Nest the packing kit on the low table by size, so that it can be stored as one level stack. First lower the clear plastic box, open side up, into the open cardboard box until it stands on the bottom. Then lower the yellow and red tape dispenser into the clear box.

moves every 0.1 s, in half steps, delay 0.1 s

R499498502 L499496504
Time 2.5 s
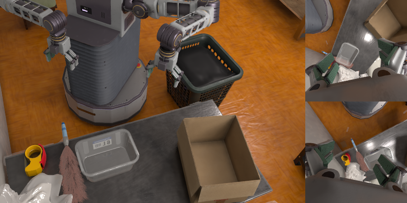C550 R418767522500600500592500461112e342723587 L532748488500600500592500462112e583716571

R499502502 L499502504
R499516502e502520499 L499516502e499514498
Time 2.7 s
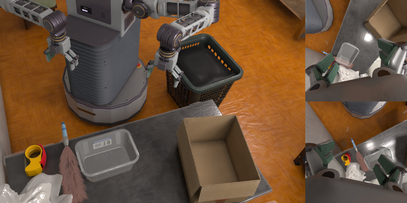C550 R418767522500600500592500461112e342724587 L532748488500600500592500462112e583716571

R499534504e502536499 L499532502e499530498
R497546503e501546498 L499544504e499542498
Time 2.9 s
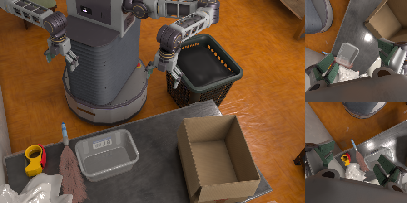C550 R418771522500600500592500461112e342727587 L532752488500600500592500462112e583720571

R498540501e502544499 L499540504e498538499
R499530502e504540499 L499530504e496532499
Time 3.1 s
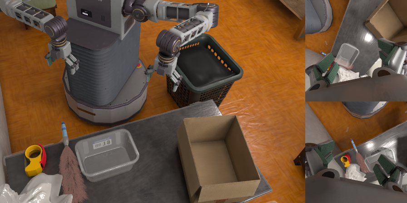C550 R417776522500600500592500461112e342732587 L532757488500600500592500462112e583724571

R499516502e505528497 L499514502e494518498
R499500502
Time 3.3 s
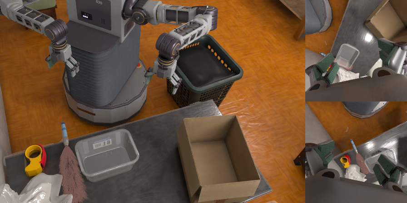C550 R417778522500600500592500461112e342734587 L532759488500600500592500462112e583726571

R499494502
hold
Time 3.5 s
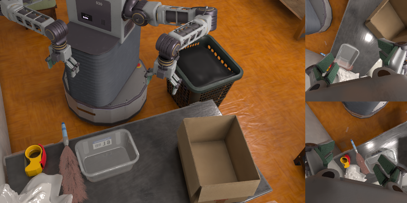C550 R417778522500600500592500461112e342735587 L532759488500600500592500462112e582727571

hold
L493532502500490506495
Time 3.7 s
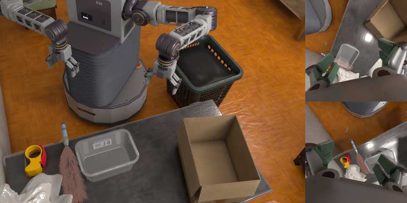C550 R417778522500600500592500461112e342735587 L532759488500600500592500462112e582727571

L487564503500478515487
L484580500500474516500
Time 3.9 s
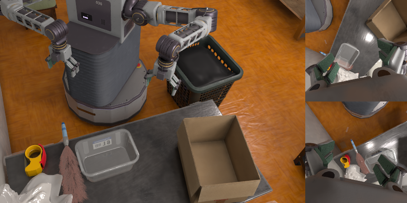C550 R417778522500600500592500461112e342735587 L531765488495600500595504469100e584733571

L482576497500474515500
L480576499501474513492
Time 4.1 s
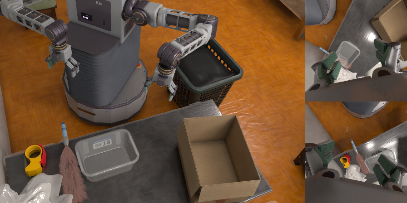C550 R418778522500600500592500461112e342735587 L530772487491600500597508476099e585738571

Re502500499 L476590496498472514500e502608494
L473606493499468512490e497606497
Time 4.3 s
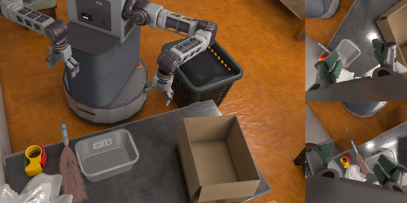C550 R417778522500600500592500461112e342735587 L526783486485599498598514488091e586753570

L475598492502470509500
L473572491501478504500
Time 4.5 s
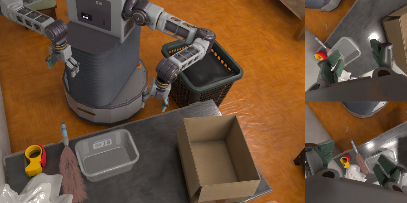C550 R417778522500600500592500461112e342734587 L524792485482598497598517497082e586759570

L477558492499482502500
L481554493499482502492e498490493
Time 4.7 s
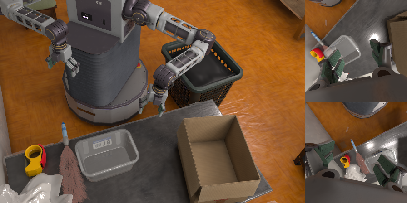C550 R417778522500600500592500461112e342734587 L521801484482598496598519506082e586760570

L484544492500486500500e494514490
L486534492501490498500e488536484
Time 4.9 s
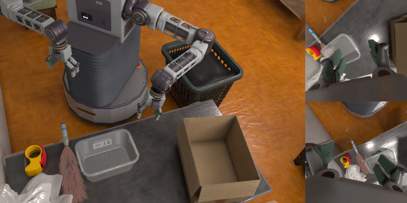C550 R417778522500600500592500461112e342734587 L520806483482598496598519511074e585760569

L486528492501490498500e484548483
L485530494501490498500
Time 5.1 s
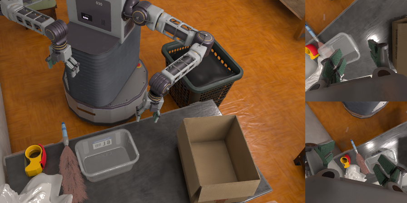C550 R417778522500600500592500461112e342735587 L518809482482598496597518514074e584763568

L485530494501492498500
L485530494501492498500
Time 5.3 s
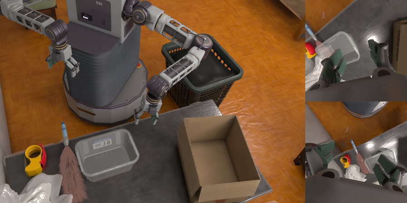C550 R418778522500600500592500461112e342735587 L517813481483598496597517518074e583767567

L480540491502488494492
L468562481503484488500
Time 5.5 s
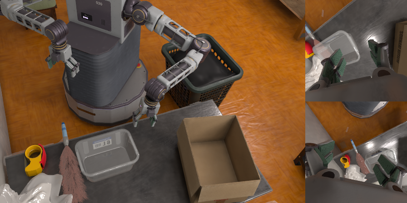C550 R417778522500600500592500461112e342735587 L515818479485599496596515522072e580774564

L457580474506480485489
L454588471506480483500
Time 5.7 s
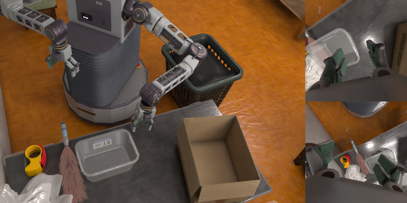C550 R417778522500600500592500461112e342735587 L512824477489599497595511527064e577778562

L458588472505482483500
L470578482504488486500
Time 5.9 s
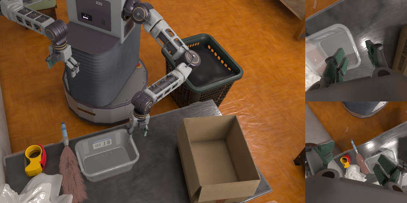C550 R417778522500600500592500461112e342735587 L506836473497600499593503536061e566789555

L486558492
L496530499
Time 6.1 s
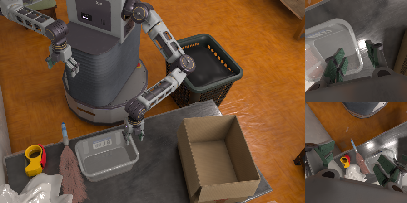C550 R417778522500600500592500461112e342735587 L504842472500600501592500538061e563792554

L499508502498500499500
hold
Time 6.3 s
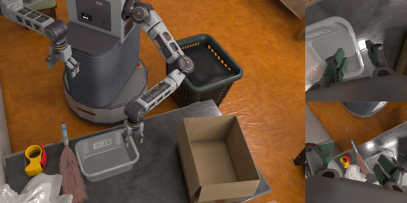C550 R417778522500600500592500461112e342735587 L504845472500600500592500538061e562793554

hold
hold
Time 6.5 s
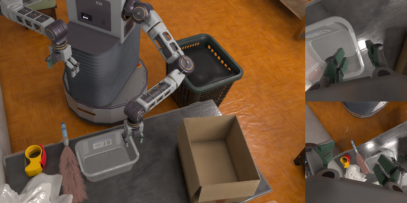C550 R417778522500600500592500461112e342735587 L504845472500600500592500538061e562793554

hold
hold
L501494502
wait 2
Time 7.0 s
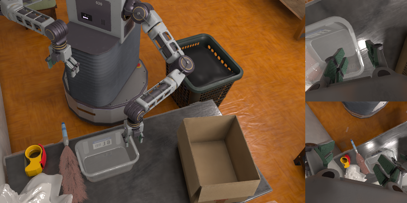C550 R417778522500600500592500461112e342735587 L504844472500600500592500538061e563793554

L499496502
hold
L499506502500498500491
L502526501
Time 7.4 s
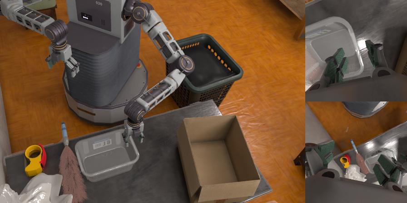C550 R417778522500600500592500461112e342735587 L505844472500600500592500538061e563793554

L502546501500498500489
L502552501
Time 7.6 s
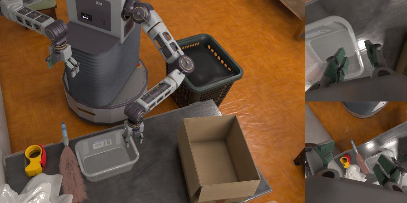C550 R417778522500600500592500461112e342735587 L505847472500600500592500539052e562794555

L499546502
L499532502
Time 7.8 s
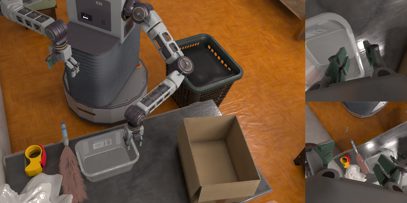C550 R417778522500600500592500461112e342735587 L505854472500600500592500539050e561796555

L499520502
hold
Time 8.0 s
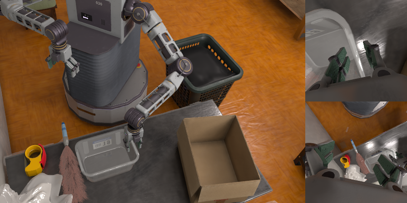C550 R417778522500600500592500461112e342735587 L505857472500600500592500539050e561797556

hold
L499494502500500500460
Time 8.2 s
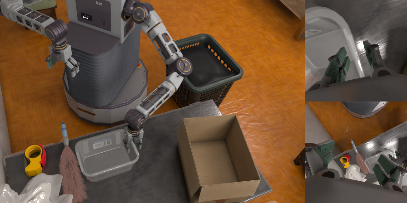C550 R417778522500600500592500461112e342735587 L505859472500600500592500539050e561797556

L499496502500500500460
L500496500500500500460
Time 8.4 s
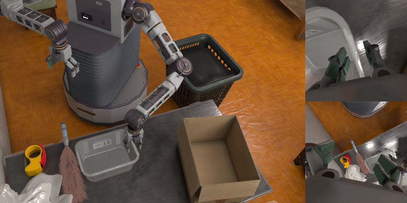C550 R417778522500600500592500461112e342735587 L505858472500600500592500539044e561797556

L500496500500500500463
hold
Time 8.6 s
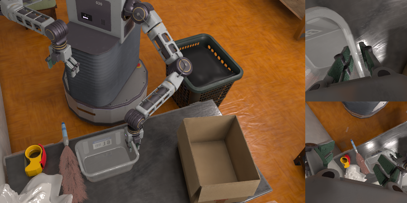C550 R417778522500600500592500461112e342735587 L505858472500600500592500539017e561797556

hold
L499496502501498498500
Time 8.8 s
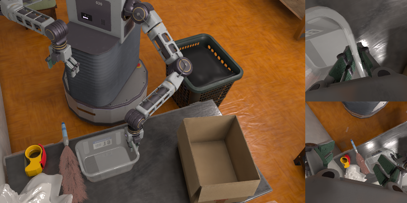C550 R417778522500600500592500461112e342735587 L505858472499600500592501539017e561797556

hold
hold
L499472502
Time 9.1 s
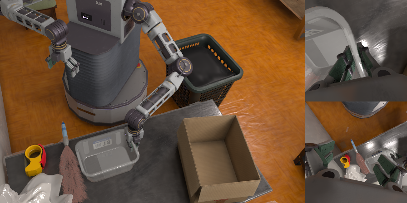C550 R417778522500600500592500461112e342735587 L505858472499600500592501539017e561797556

L499446502
L500412500
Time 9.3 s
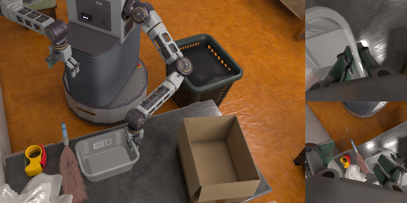C550 R417778522500600500592500461112e342735587 L505857472499600500592501540016e561797556

L502392501
L508372502501496498500
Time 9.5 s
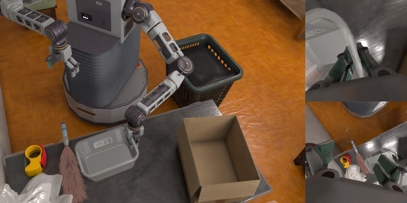C550 R417778522500600500592500461112e342735587 L505847472501600501592499540015e562793554

L516362502497492503500
L536362505497484503500e526452496
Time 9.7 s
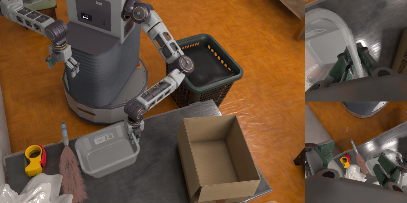C550 R417778522500600500592500461112e342735587 L506834472502600501591498541015e563789553

L558372507497478503500
L580388510498468501500
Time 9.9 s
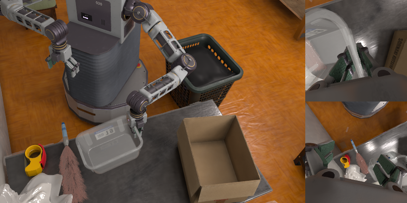C550 R417778522500600500592500461112e342734587 L511820473502600501588498547015e567784553

L596402513499462502500
L608412516499458502500
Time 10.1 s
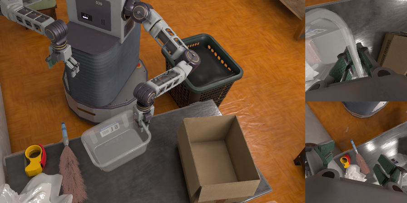C550 R418778522500600500592500461112e342735587 L520810474502600501582498558015e572778556

L609420516498458501500
L593432514498464501500
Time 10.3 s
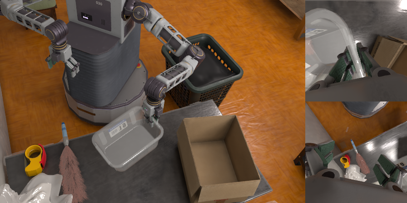C550 R417778522500600500592500461112e342735587 L531801475501600501572498569015e578772561

L578446512498472501500
L570454510498474501500e532432535
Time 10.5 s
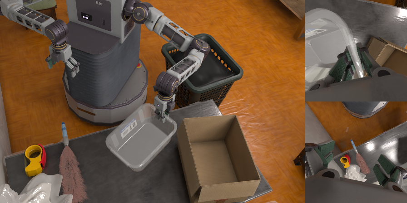C550 R418778522500600500592500461112e342735587 L538797476501600501565498576015e580768562

L560458509496478499500e530410535
L544464507496482501500e523398531
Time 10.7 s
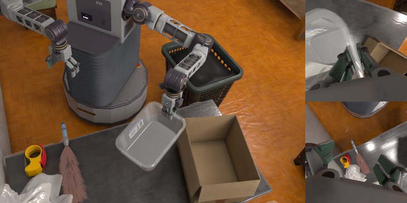C550 R417778522500600500592500461112e342735587 L546793477501600501558498582015e583762566

L531472506498486501500e511406528
L530474506498488501500e506428524
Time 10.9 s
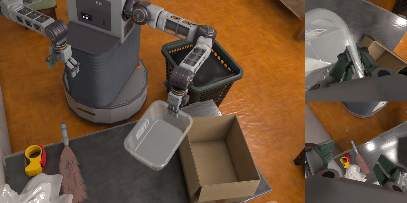C550 R417778522500600500592500461112e342735587 L551789478501600501551498586015e586746571

L531476506496488501500e505452522
L533474507496486501500e504468517
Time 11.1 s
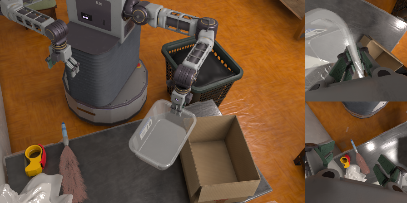C550 R417778522500600500592500461112e342735587 L555787479501600502547498588015e587740573

L533474507496486501500e502474515
L547470508498482499500e502472517
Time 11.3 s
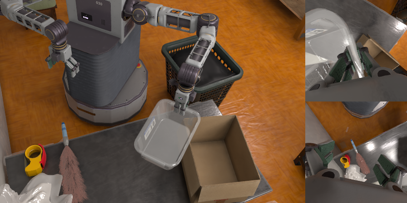C550 R418778522500600500592500461112e342735587 L558785479501600501542499591015e587737575

L579454512496470501500e503458528
L610442514496458501500e502452533
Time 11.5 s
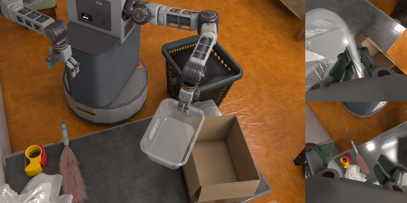C550 R417778522500600500592500461112e342735587 L564782480501600502536498593015e587733578

L625442518496452499500e498450532
L625456520496452499500e497462526
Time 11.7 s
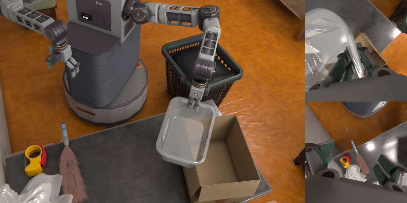C550 R418778522500600500592500461112e342735587 L577776481500600501519499598015e587728581

L622470517497454497500e498478516
L603492516497462497500
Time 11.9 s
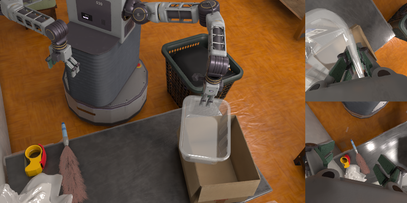C550 R417778522500600500592500461112e342735587 L590773483500600501502499600015e587725583

L569520512497474497500
L535528507496486499500
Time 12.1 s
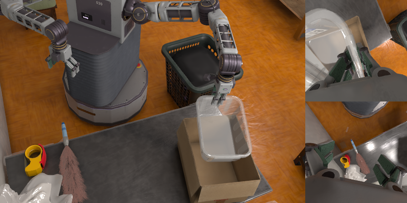C550 R418778522500600500592500461112e342735587 L600773485501600501488499599015e587725584

L512514503
hold
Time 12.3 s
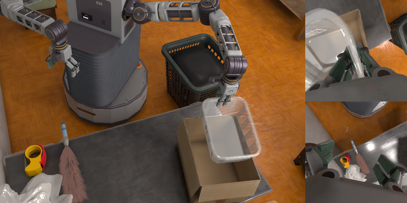C550 R418778522500600500592500461112e342735587 L603777485501600501484499599015e588726584

hold
hold
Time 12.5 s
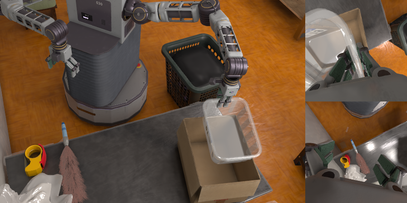C550 R417778522500600500592500461112e342735587 L603777485501600502485499599015e588726584

L499494502494500498500
L499496502
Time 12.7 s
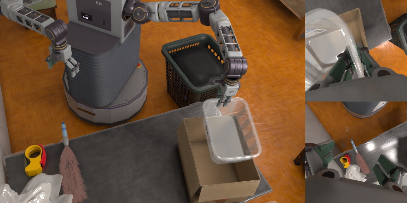C550 R417778522500600500592500461112e342735587 L603777485501600501485499599015e588726584

L499514502
L498538501
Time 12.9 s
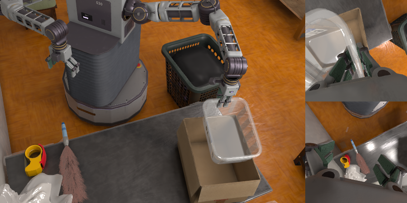C550 R418778522500600500592500461112e342735587 L603777485501600500485500599015e588725585

L499568502496500499500
L501588502494498500500
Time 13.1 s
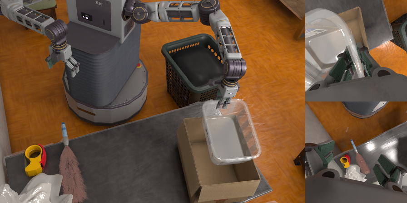C550 R417778522500600500592500461112e342735587 L603782485501600500485500599015e588726585

L501600502
L499602502
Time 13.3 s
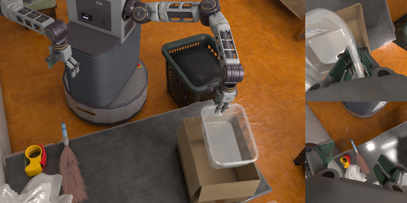C550 R417778522500600500592500461112e342735587 L603791485501600499484501599015e589728585

L499604502
L499604502
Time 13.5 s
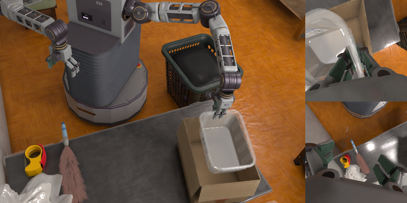C550 R418778522500600500592500461112e342735587 L604803485500600499483501599015e589730585

L500602500
L500602500
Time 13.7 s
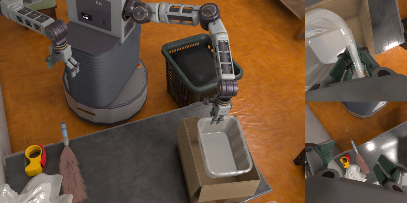C550 R417778522500600500592500461112e342735587 L604818485501600499484501599015e589735582

L499600502
L499596502
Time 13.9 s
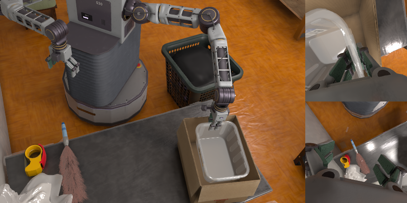C550 R417778522500600500592500461112e342735587 L604829485500600499484501599015e589739579

L500580500
L500562500
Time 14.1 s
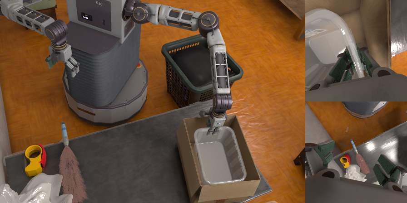C550 R418778522500600500592500461112e342735587 L604840485500600499484501599015e589744577

L500544500
L499536502
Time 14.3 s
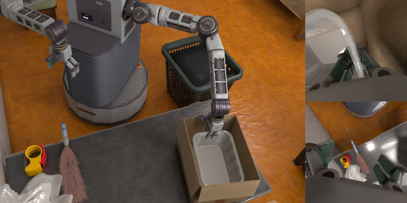C550 R418778522500600500592500461112e342735587 L604846485501600499484501599015e588747575

L499530502
L501532504
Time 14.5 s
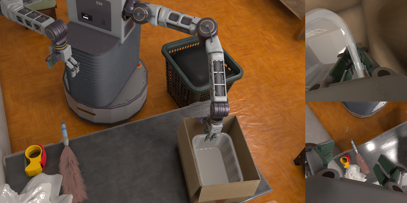C550 R417778522500600500592500461112e342735587 L604850484501600496484504599015e588747575

L499530504
L497524503
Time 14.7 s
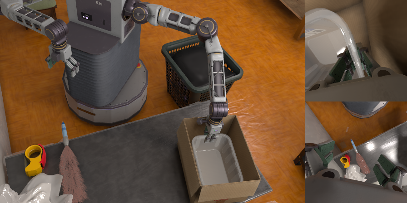C550 R417778522500600500592500461112e342735587 L604853484501600495484505599015e588748575

L499510504
hold
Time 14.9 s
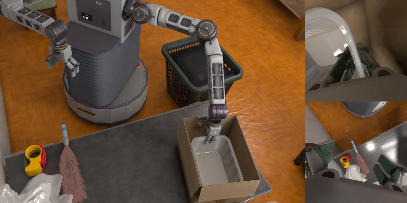C550 R417778522500600500592500461112e342735587 L604856484501600496484505599016e588750574

hold
L499494502496500499500
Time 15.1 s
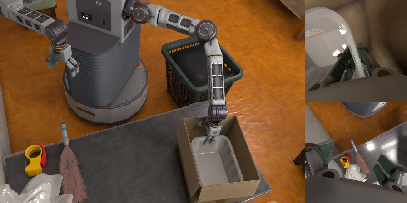C550 R417778522500600500592500461112e342735587 L604856484501600496484505599016e588750574

hold
hold
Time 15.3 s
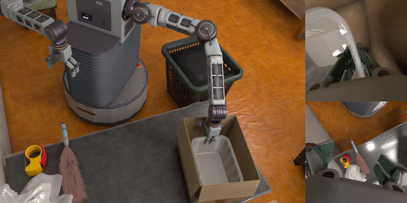C550 R417778522500600500592500461112e342735587 L604856484501600494484506598016e588749574

L500494500502500501500
L500494500
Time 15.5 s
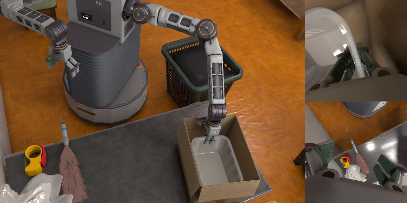C550 R417778522500600500592500461112e342735587 L604856484502600494484507598016e588748575

hold
hold
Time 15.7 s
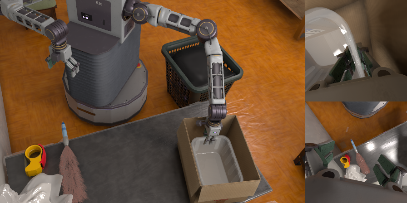C550 R417778522500600500592500461112e342735587 L604856484502600494484507598016e588749575

L499498502504500501526
hold
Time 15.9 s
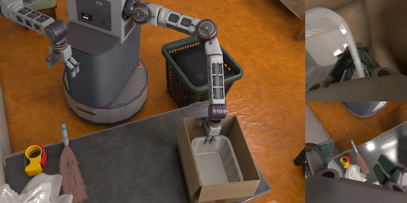C550 R417778522500600500592500461112e342735587 L604856484502600494484506598016e588749575

hold
hold
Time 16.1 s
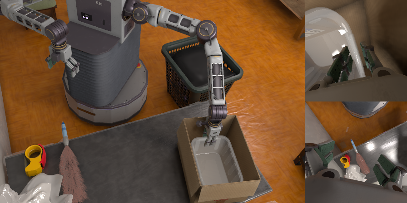C550 R417778522500600500592500461112e342735587 L604856484501600495484505599042e588750574

hold
hold
L498472501506500500500
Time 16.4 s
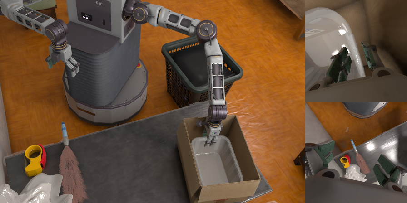C550 R417778522500600500592500461112e342735587 L604856484501600495484505599042e588750574

L498444501508500500500
L501408498
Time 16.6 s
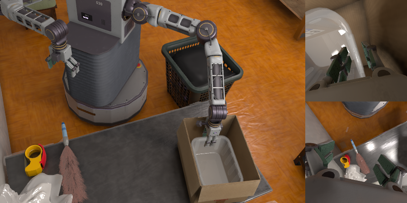C550 R418778522500600500592500461112e342735587 L604853484501600498484502599042e588749574

L501384498
L501366496
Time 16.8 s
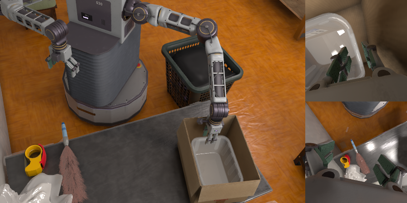C550 R418778522500600500592500461112e342735587 L604843484501600499484501599042e589743577

L497364497
L487364495500504500500
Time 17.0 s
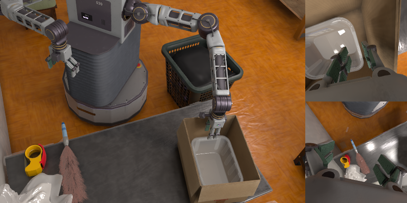C550 R417778522500600500592500461112e342735587 L604830484501600499484501599042e589738580

L468374496498508499506
L431408496494514498500
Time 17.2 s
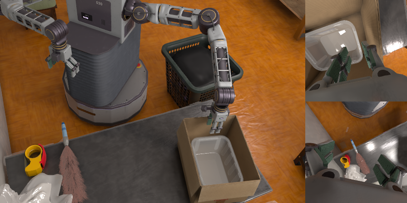C550 R417778522500600500592500461112e342735587 L602816483501600498485502599042e589734582

L393448499495522497508
L371488497493526494500
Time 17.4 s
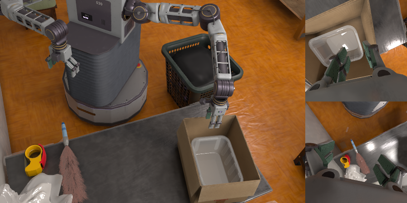C550 R417778522500600500592500461112e342735587 L594808483502600496491504600050e589731584

L366512498493528494504
L366526500493528496500
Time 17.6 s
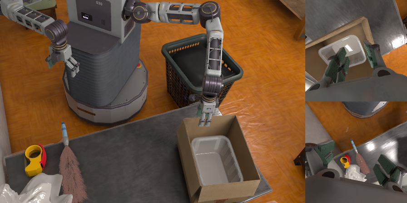C550 R417778522500600500592500461112e342735587 L580808482505600493501507600054e589731584

L366526500493528496504
L366524500491528496500
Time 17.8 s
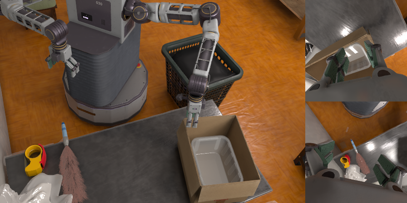C550 R417778522500600500592500461112e342735587 L570810482506599491509508599056e589732583

L368524501491528496505
L368524501493528496500
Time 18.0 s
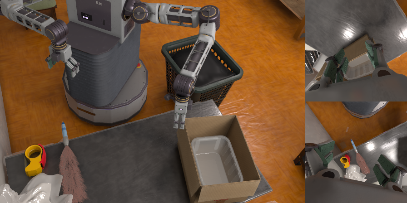C550 R417778522500600500592500461112e342735587 L556813482507599488519511598060e589735580

L368524501493528496504
L372524500493526496500
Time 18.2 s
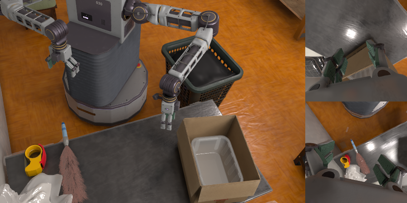C550 R417778522500600500592500461112e342735587 L542816481507599484529513595065e588742576

L376522501493526496504
L378520499493526496500
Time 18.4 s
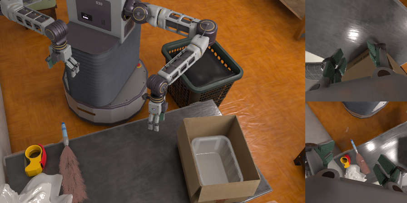C550 R417778522500600500592500461112e342735587 L529819481507598481539514591070e586751571

L378520499491526496504
L376522499491526496500
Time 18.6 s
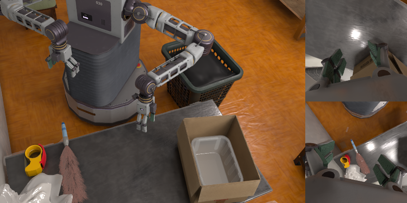C550 R417778522500600500592500461112e342735587 L516821481507597479547516587074e583763565

L374522500491526496500
L372524500493526496505e421578444
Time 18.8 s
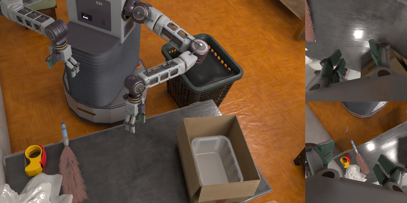C550 R417778522500600500592500461112e342735587 L503824481506597475556517581078e577773559

L369524501493526496500
L368524501491528496504
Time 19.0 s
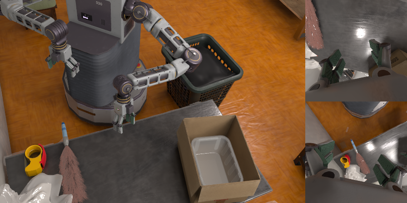C550 R417778522500600500592500461112e342735587 L490827480506596472563518575083e569782554

L368524501491528496500
L368524501491528494504
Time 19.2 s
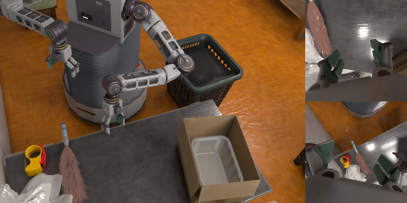C550 R417778522500600500592500461112e342735587 L472831480504595468573519566087e554792546

L368524501491528494500e400534462
L368524501491528496505e401526466
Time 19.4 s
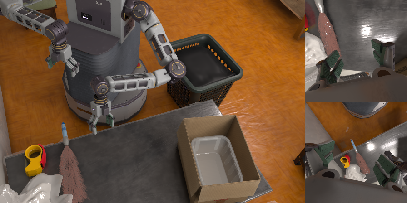C550 R417778522500600500592500461112e342735587 L462833480503594466578519560091e549794544

L368524499491528496500e400522472
L399518501493522496500e417524487
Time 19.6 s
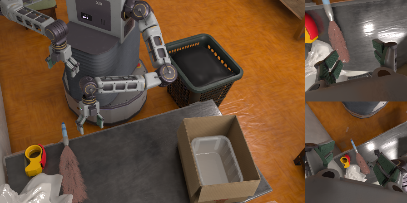C550 R417778522500600500592500461112e343735587 L444836480501593462585519549096e533798539

L448508501e451532506
Le478540521
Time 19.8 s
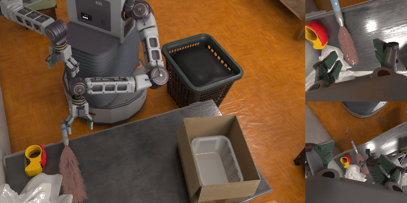C550 R417778522500600500592500461112e343734587 L434838480500592460589518542096e526801539

L504500501499500502500e485544527
Le480542528
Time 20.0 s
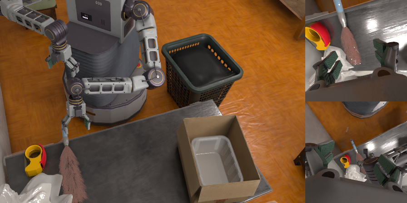C550 R417778522500600500592500461112e343735587 L434838480500592460589518542096e525805541

Le478540527
Le475538526
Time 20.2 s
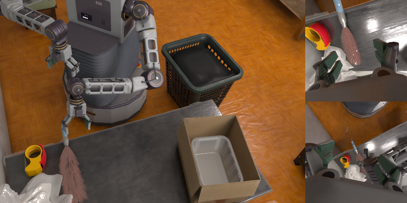C550 R417778522500600500592500461112e343735587 L434838480499592460589519542096e524807543

Le472538528
L500496500e470536529
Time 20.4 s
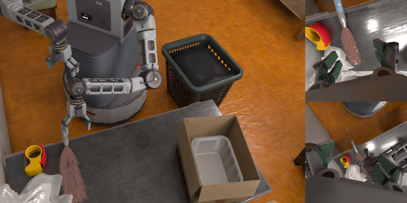C550 R417778522500600500592500461112e343735587 L434838480499592460589519542096e522811546

Le467534531
Le467534531
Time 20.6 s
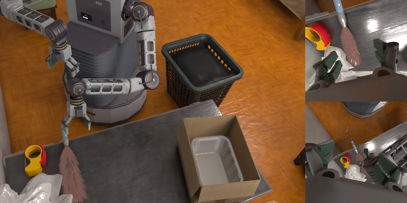C550 R417778522500600500592500461112e343735587 L434838480499592460589519542096e519815549

Le465532532
L499498502498500499504e463530532
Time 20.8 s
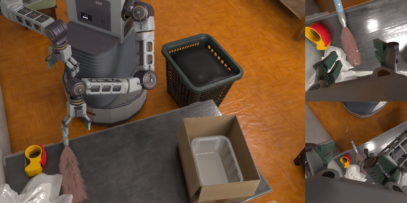C550 R417778522500600500592500461112e343735587 L434838479499592460589519542096e514820554

L467504500496506499500e452516518
L415516501495518497508
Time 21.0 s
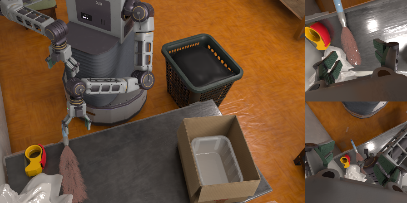C550 R417778522500600500592500461112e343735587 L434838479499592460589519542099e510823557

L374520500491526494500
L365524502491528494504
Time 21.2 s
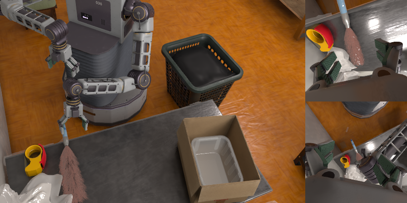C550 R417778522500600500592500461112e343735587 L423841479497591459592518534104e502821555

L366526498491528494500
L369530495491528496504
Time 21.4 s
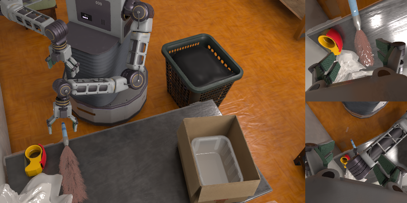C550 R417778522500600500592500461112e343735587 L413843479496590457595517527108e497820554

L379540489490526497500
L399552482492520498500
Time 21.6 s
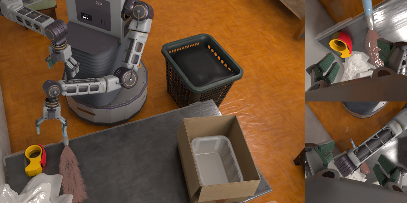C550 R417778522500600500592500461112e343734587 L396848478493589455598515515112e483815553

L424560476494516498500
L449558472
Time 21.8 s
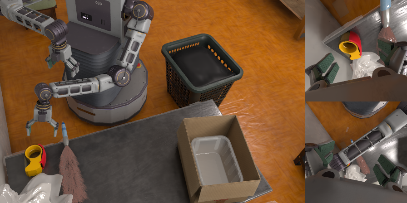C550 R417778522500600500592500461112e343734587 L388852476492588453599514510112e479814553

L475546477498506501500
L491522487
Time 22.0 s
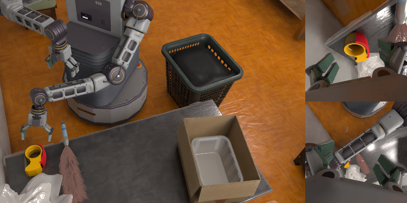C550 R417778522500600500592500461112e343734587 L382860473491588453599513506112e472810553

hold
hold
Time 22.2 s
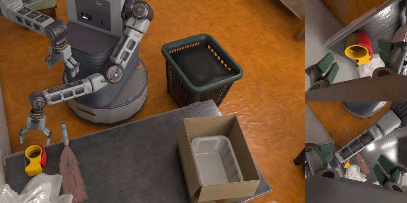C550 R417778522500600500592500461112e343734587 L381862472490587453599513504112e472809553

hold
hold
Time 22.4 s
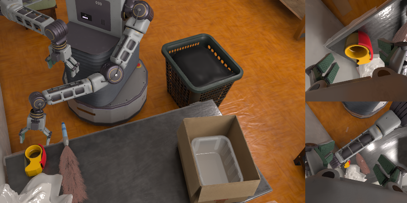C550 R417778522500600500592500461112e343734587 L381862472490587452599514504112e472810553

L505506483496500501500
L505516464494500500500
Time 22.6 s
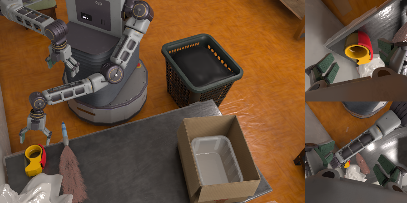C550 R417778522500600500592500461112e343734587 L381862471490587452599514504112e472809553

L504530462
L496536468
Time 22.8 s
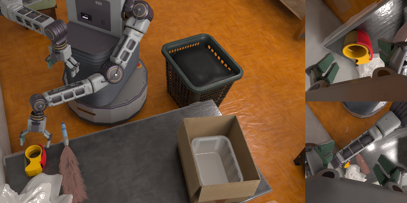C550 R417778522500600500592500461112e343734587 L381865467490586450599514504112e469807552

L494544474
L494540476
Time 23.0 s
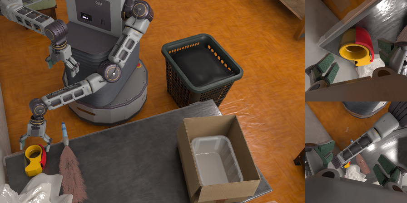C550 R417778522500600500592500461112e343734587 L381869464490586450599514504112e468806552

L497534481
L499524487
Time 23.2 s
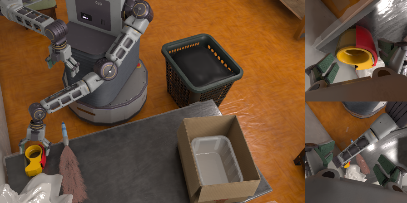C550 R417778522500600500592500461112e343734587 L380875461490586450599514504112e460799552

L502510494
L502500501
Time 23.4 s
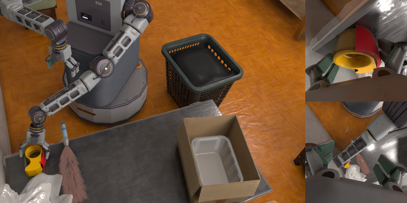C550 R417778522500600500592500461112e343734587 L380877459490586450599514504112e457796553

hold
L503494505498500499463
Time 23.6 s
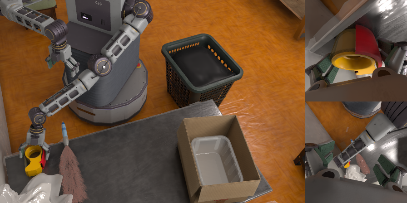C550 R417778522500600500592500461112e343734587 L380878459490586450599514504112e456795553

hold
L503496503
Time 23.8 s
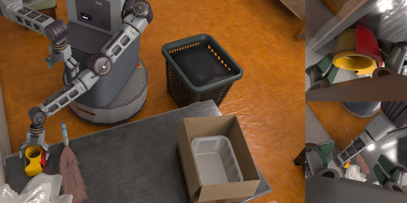C550 R417778522500600500592500461112e343734587 L380877459490586450599514504112e457796553

hold
hold
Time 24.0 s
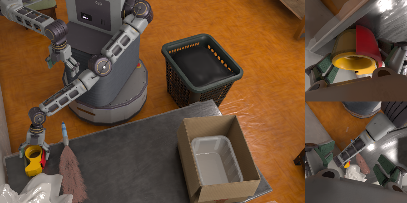C550 R417778522500600500592500461112e343734587 L380878459490586450599514504112e456795553

hold
hold
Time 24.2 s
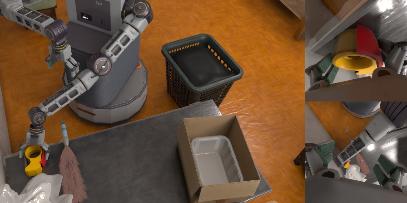C550 R417778522500600500592500461112e343734587 L380877459490586450599514504107e456795553

hold
hold
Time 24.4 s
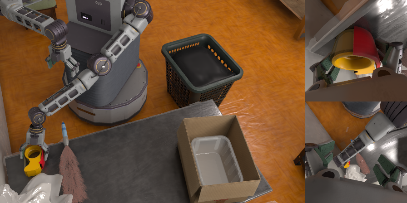C550 R417778522500600500592500461112e343734587 L380877459490586450599514504102e456795553

hold
hold
L504480507
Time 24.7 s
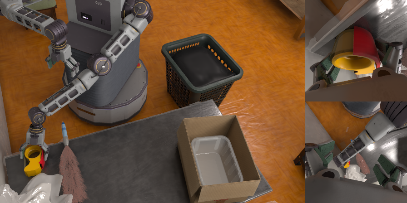C550 R417778522500600500592500461112e343734587 L380877459490586450599514504102e456795553

L506466510
L505454512
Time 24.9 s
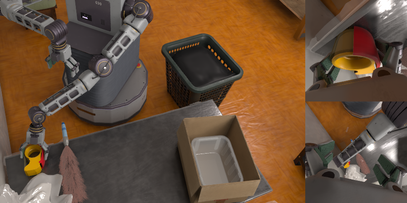C550 R417778522500600500592500461112e343735587 L380875460490586450599514504102e461799552

L507442514
L510430519e540522488
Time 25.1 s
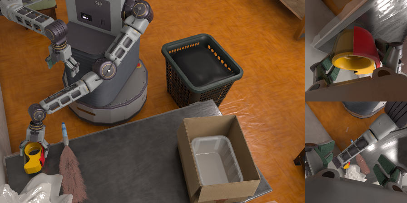C550 R417778522500600500592500461112e343734587 L381870461490586450599514504102e465803552

L511424520
L525422517502500501500
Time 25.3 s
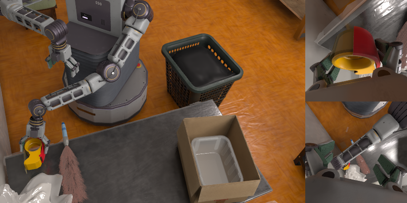C550 R417778522500600500592500461112e342734587 L382862464490586449599514504102e470805551

L544422513
L563422512502498499500
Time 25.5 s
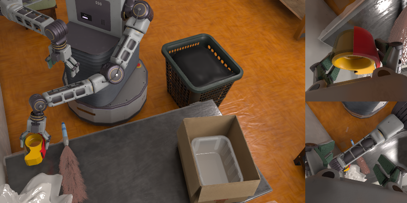C550 R417778522500600500592500461112e342735587 L386854465489586450599514504102e476808550

L587434506505498497500
L612446498505498497500
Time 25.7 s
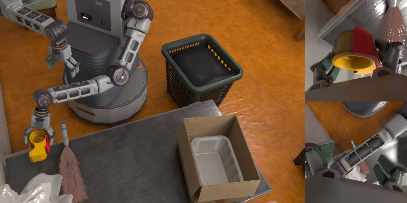C550 R417778522500600500592500461112e343735587 L394847466490587451599513504102e483811549

L628460494505498497500e596518488
L630464492505498495500
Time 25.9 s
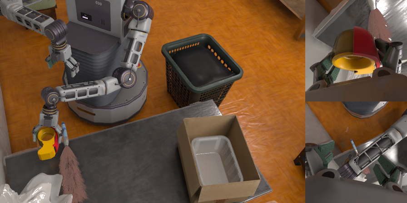C550 R417778522500600500592500461112e342735587 L407843466491587452599513505102e494814548

L631466491507500496500
L631466490507498496500
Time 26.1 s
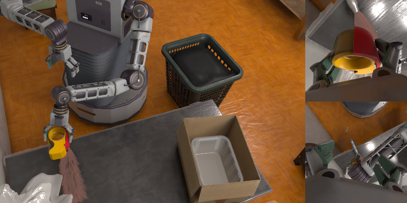C550 R417778522500600500592500461112e342735587 L420840465492589454599511505102e504815548

L633466491505498495500
L632466493505498497500
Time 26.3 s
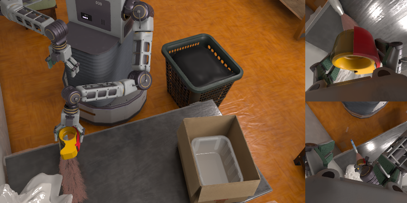C550 R417778522500600500592500461112e342735587 L434837464494590456599510506102e514815549

L630466492505498497500
L630466492507498496500e585484506
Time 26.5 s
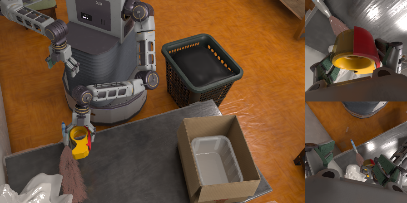C550 R417778522500600500592500461112e342735587 L448834464494590458599510506102e523815550

L631464490507498496500
L631464490505498497500
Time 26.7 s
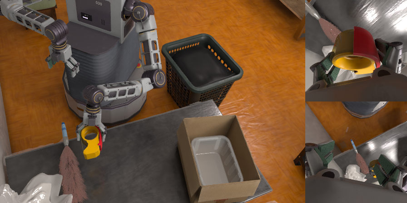C550 R417778522500600500592500461112e343735587 L461831463496591460599508507102e532813551

L631464490505498497500
L632466493505498495500
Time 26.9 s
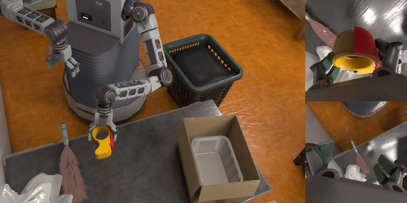C550 R417778522500600500592500461112e343735587 L471828462496592461599508507102e537812552

L630466492507498496500
L630464492
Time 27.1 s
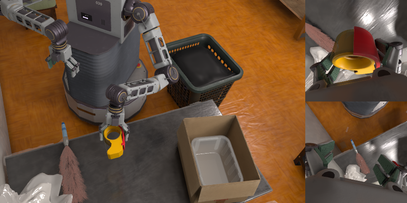C550 R418778522500600500592500461112e342735587 L488824461498593463600506508102e548808555

L630464492505498497500
L630464494505498495500
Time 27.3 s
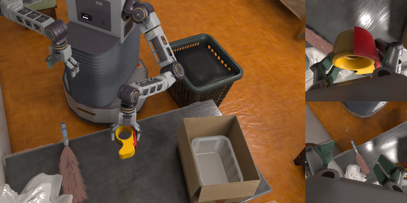C550 R417778522500600500592500461112e342735587 L499822461498593464600505508102e552807556

L628466494505498495500
L628466494505498495500
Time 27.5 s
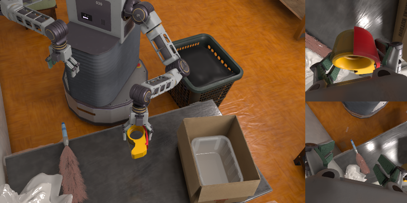C550 R418778522500600500592500461112e342735587 L512819460499594467600504509102e559803559

L629466496505498495500
L629464496505498495500
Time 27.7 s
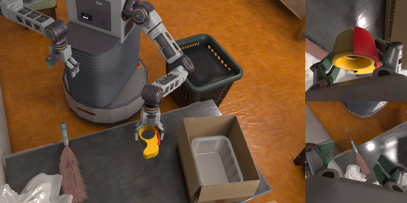C550 R417778522500600500592500461112e342735587 L529815459501595469600502509102e567798562

L630464494505498497500
L628464494505498497500
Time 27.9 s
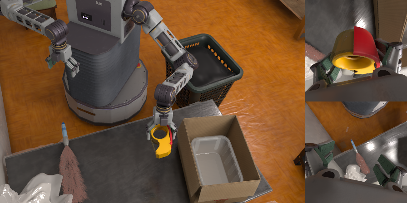C550 R418778522500600500592500461112e342735587 L543811458501596471600502510102e571794564

L627464496505498495500
L627464496505498495500
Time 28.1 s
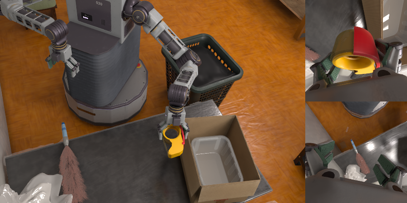C550 R417778522500600500592500461112e342735587 L556808457502596473599500510102e574790565

L627464496505498495500
L627464496505500495500
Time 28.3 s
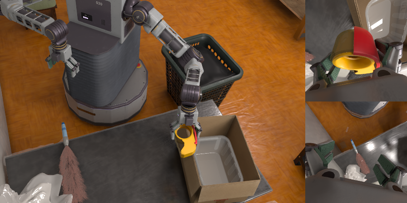C550 R417778522500600500592500461112e342735587 L569805457503597475599499510102e576786565

L628464494505500495500
L625468495503498495500
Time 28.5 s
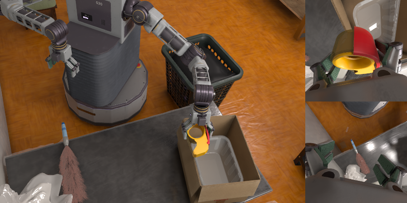C550 R418778522500600500592500461112e342735587 L583802456504597477599498510102e577780564

L610476498503498495500
L594484497
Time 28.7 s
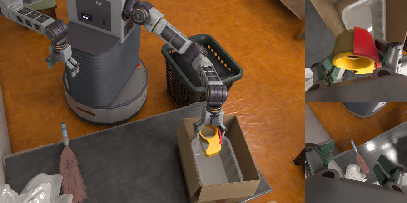C550 R418778522500600500592500461112e342735587 L595799456505598479599497511102e578776562

L579494498503498497500
L562512500
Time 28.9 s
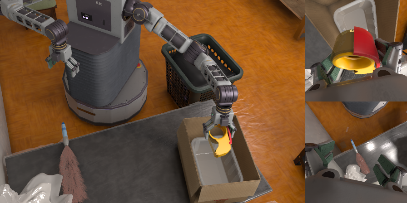C550 R417778522500600500592500461112e342735587 L604799455506598480599497511102e578773560

L539522500
L518516501
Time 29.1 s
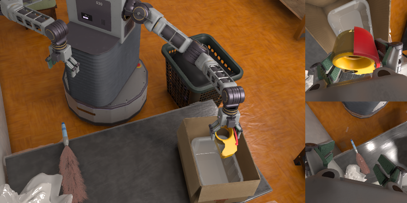C550 R418778522500600500592500461112e342735587 L609802455506598480599496511102e577772560

hold
hold
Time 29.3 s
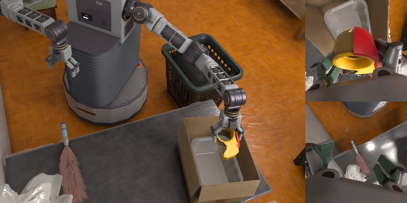C550 R418778522500600500592500461112e342735587 L610803455506598480599496511102e577772559

L497494503501500498500
L497496503
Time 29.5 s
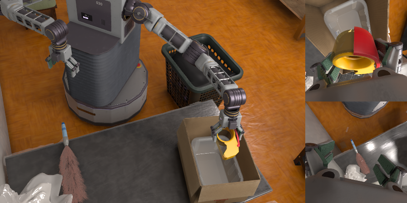C550 R417778522500600500592500461112e342735587 L610803455507598480599495511102e577772559

hold
L497504503
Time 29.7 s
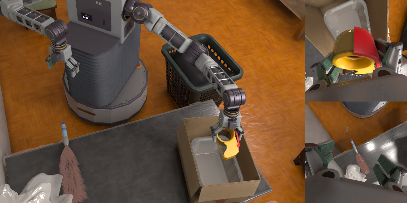C550 R417778522500600500592500461112e342735587 L610803455507598481599495511102e577772559

L499524504501500498500
L498552506503500497500
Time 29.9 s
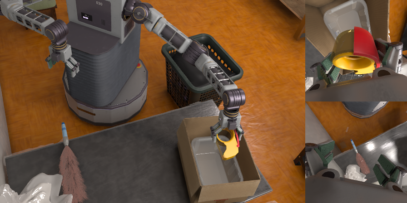C550 R417778522500600500592500461112e342735587 L610804455507598481599495511102e577772559

L498580508503500495500
L496598509505500495500
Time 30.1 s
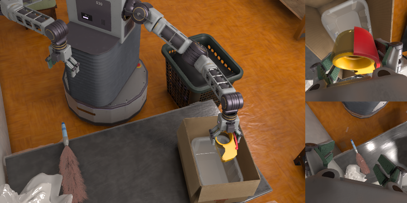C550 R417778522500600500592500461112e342735587 L610811455509598482599493511102e577774560

L496608509505500495500
L498608508503498495500e485534500
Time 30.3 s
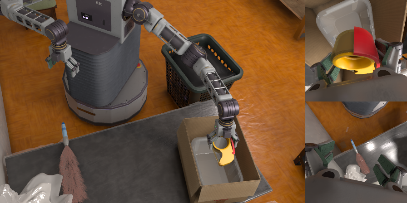C550 R417778522500600500592500461112e342735587 L609825455511598485599491511102e576780561

L498608506e484534498
L499604504
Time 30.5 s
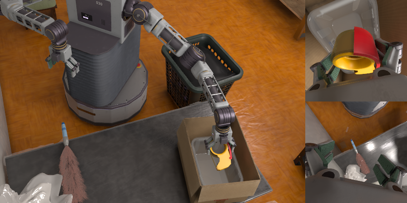C550 R418778522500600500592500461112e342735587 L609837456512598486599489512102e574783561

L499598504
L497588503
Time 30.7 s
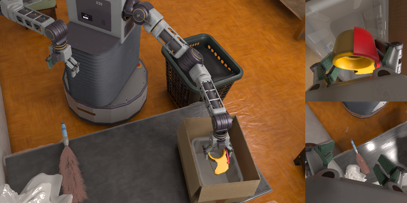C550 R418778522500600500592500461112e342735587 L609849456512598486599490512102e572787561

L497572503
L498560501500500500507
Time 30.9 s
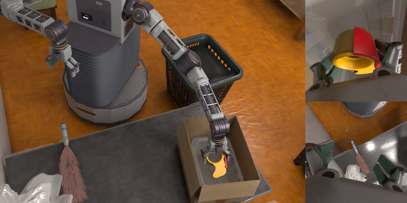C550 R418778522500600500592500461112e342735587 L609858456512598486599490512102e570790559

L499550502
L499544502
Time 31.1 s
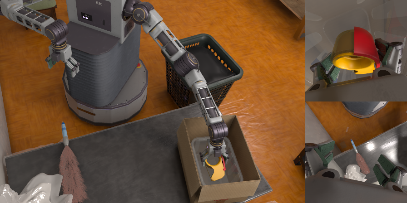C550 R417778522500600500592500461112e342735587 L609864456512598486599490512102e567791557

L497538503
L497532503
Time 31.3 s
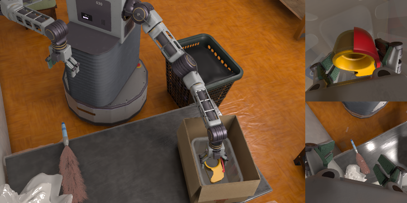C550 R417778522500600500592500461112e342735587 L609868456512598486599490512101e565792556

L499530502
L499528502
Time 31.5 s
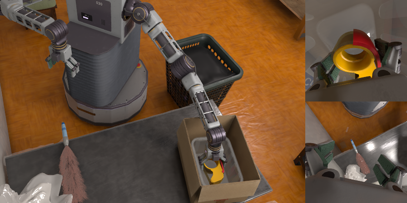C550 R417778522500600500592500461112e342735587 L609871456512598486599490512101e564793555

L497520503
L497516505
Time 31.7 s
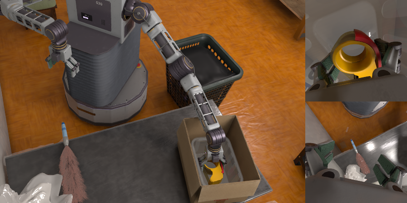C550 R417778522500600500592500461112e342735587 L609874455511598485599490512101e561793552

L497510505501502498500
hold
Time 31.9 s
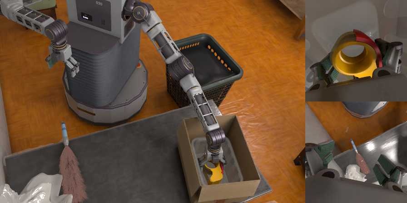C550 R417778522500600500592500461112e342735587 L609875455511598485599491512102e560793552

hold
L499494504500500500500
hold
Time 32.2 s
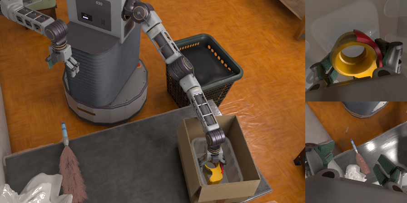C550 R417778522500600500592500461112e342735587 L609875455511598485599491511102e560793552

hold
hold
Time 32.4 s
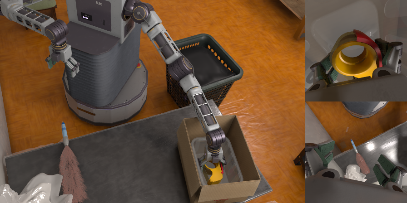C550 R417778522500600500592500461112e342735587 L609875455511598485599491511102e561793552

hold
L497496503500500500510
hold
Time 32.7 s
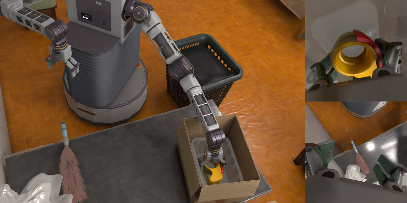C550 R417778522500600500592500461112e342735587 L609875455511598485599491511102e561793552

hold
hold
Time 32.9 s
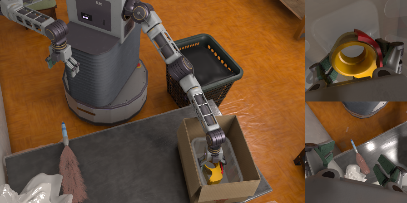C550 R417778522500600500592500461112e342735587 L609876455511598486599491511112e560793552

L499484504499500498500
L499464504
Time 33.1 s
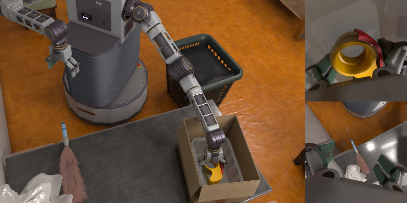C550 R417778522500600500592500461112e342735587 L609876455511598486599491511112e561793553

L500442506501500498500
L498424506
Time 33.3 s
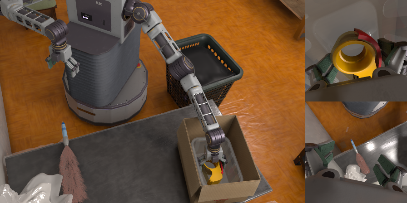C550 R418778522500600500592500461112e342735587 L609871455512598485599490511112e564793556

L497406503
L499382502
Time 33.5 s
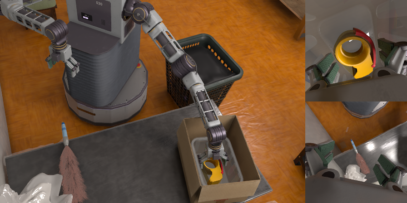C550 R418778522500600500592500461112e342735587 L609866456512598486599489511112e566792557

L499368502
L499362504
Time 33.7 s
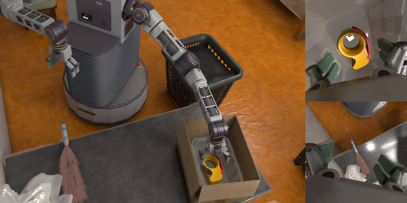C550 R417778522500600500592500461112e342735587 L609851456513598485599489511112e572787561

L497362505
L497360505
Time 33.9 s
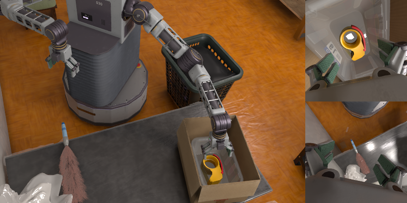C550 R417778522500600500592500461112e342735587 L609837456513598485599489511112e575783562

L492364514
L483366527
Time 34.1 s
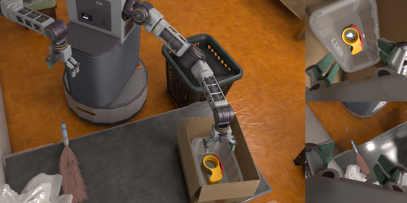C550 R417778522500600500592500461112e342735587 L608827456513598485599489511112e576781562

L476378537
L474392543
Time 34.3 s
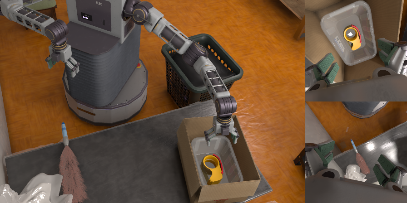C550 R417778522500600500592500461112e342735587 L606810459513598485599489511112e580775565

L477414542
L481440532
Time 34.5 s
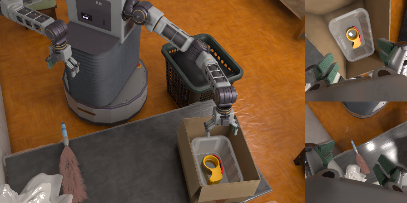C550 R417778522500600500592500461112e342735587 L603799463513598485599489511112e582773567

L489466520
hold
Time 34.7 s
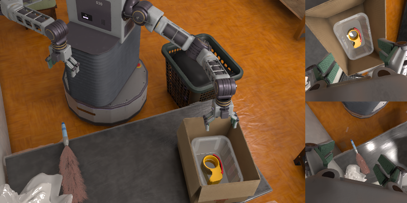C550 R417778522500600500592500461112e342735587 L602794466513598485599489511112e582773568

L499494504
L499496504
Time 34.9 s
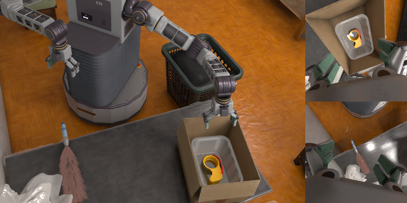C550 R417778522500600500592500461112e342735587 L601794466512598486599489511112e582773568

hold
hold
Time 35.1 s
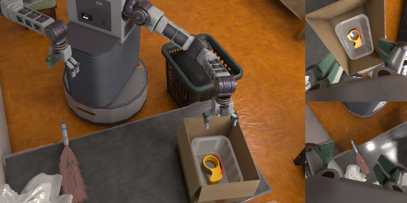C550 R417778522500600500592500461112e342735587 L601793466512598486599489511112e582773568

hold
hold
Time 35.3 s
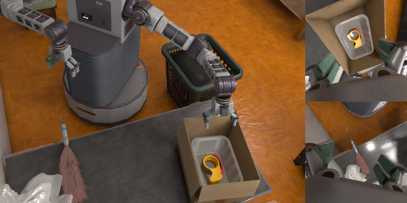C550 R418778522500600500592500461112e342735587 L601793466512598486599489511112e582773568

hold
hold
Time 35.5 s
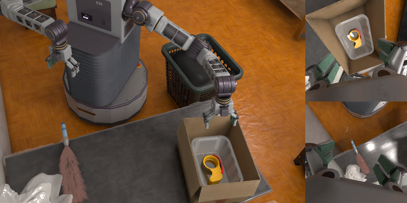C550 R418778522500600500592500461112e342735587 L601793466512598486599489511112e582773568

hold
hold
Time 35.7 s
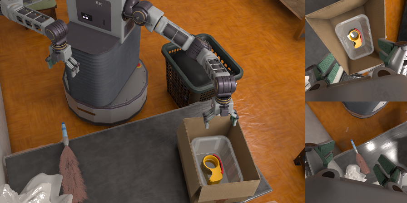C550 R418778522500600500592500461112e342735587 L601793466512598486599489511112e582773568

done
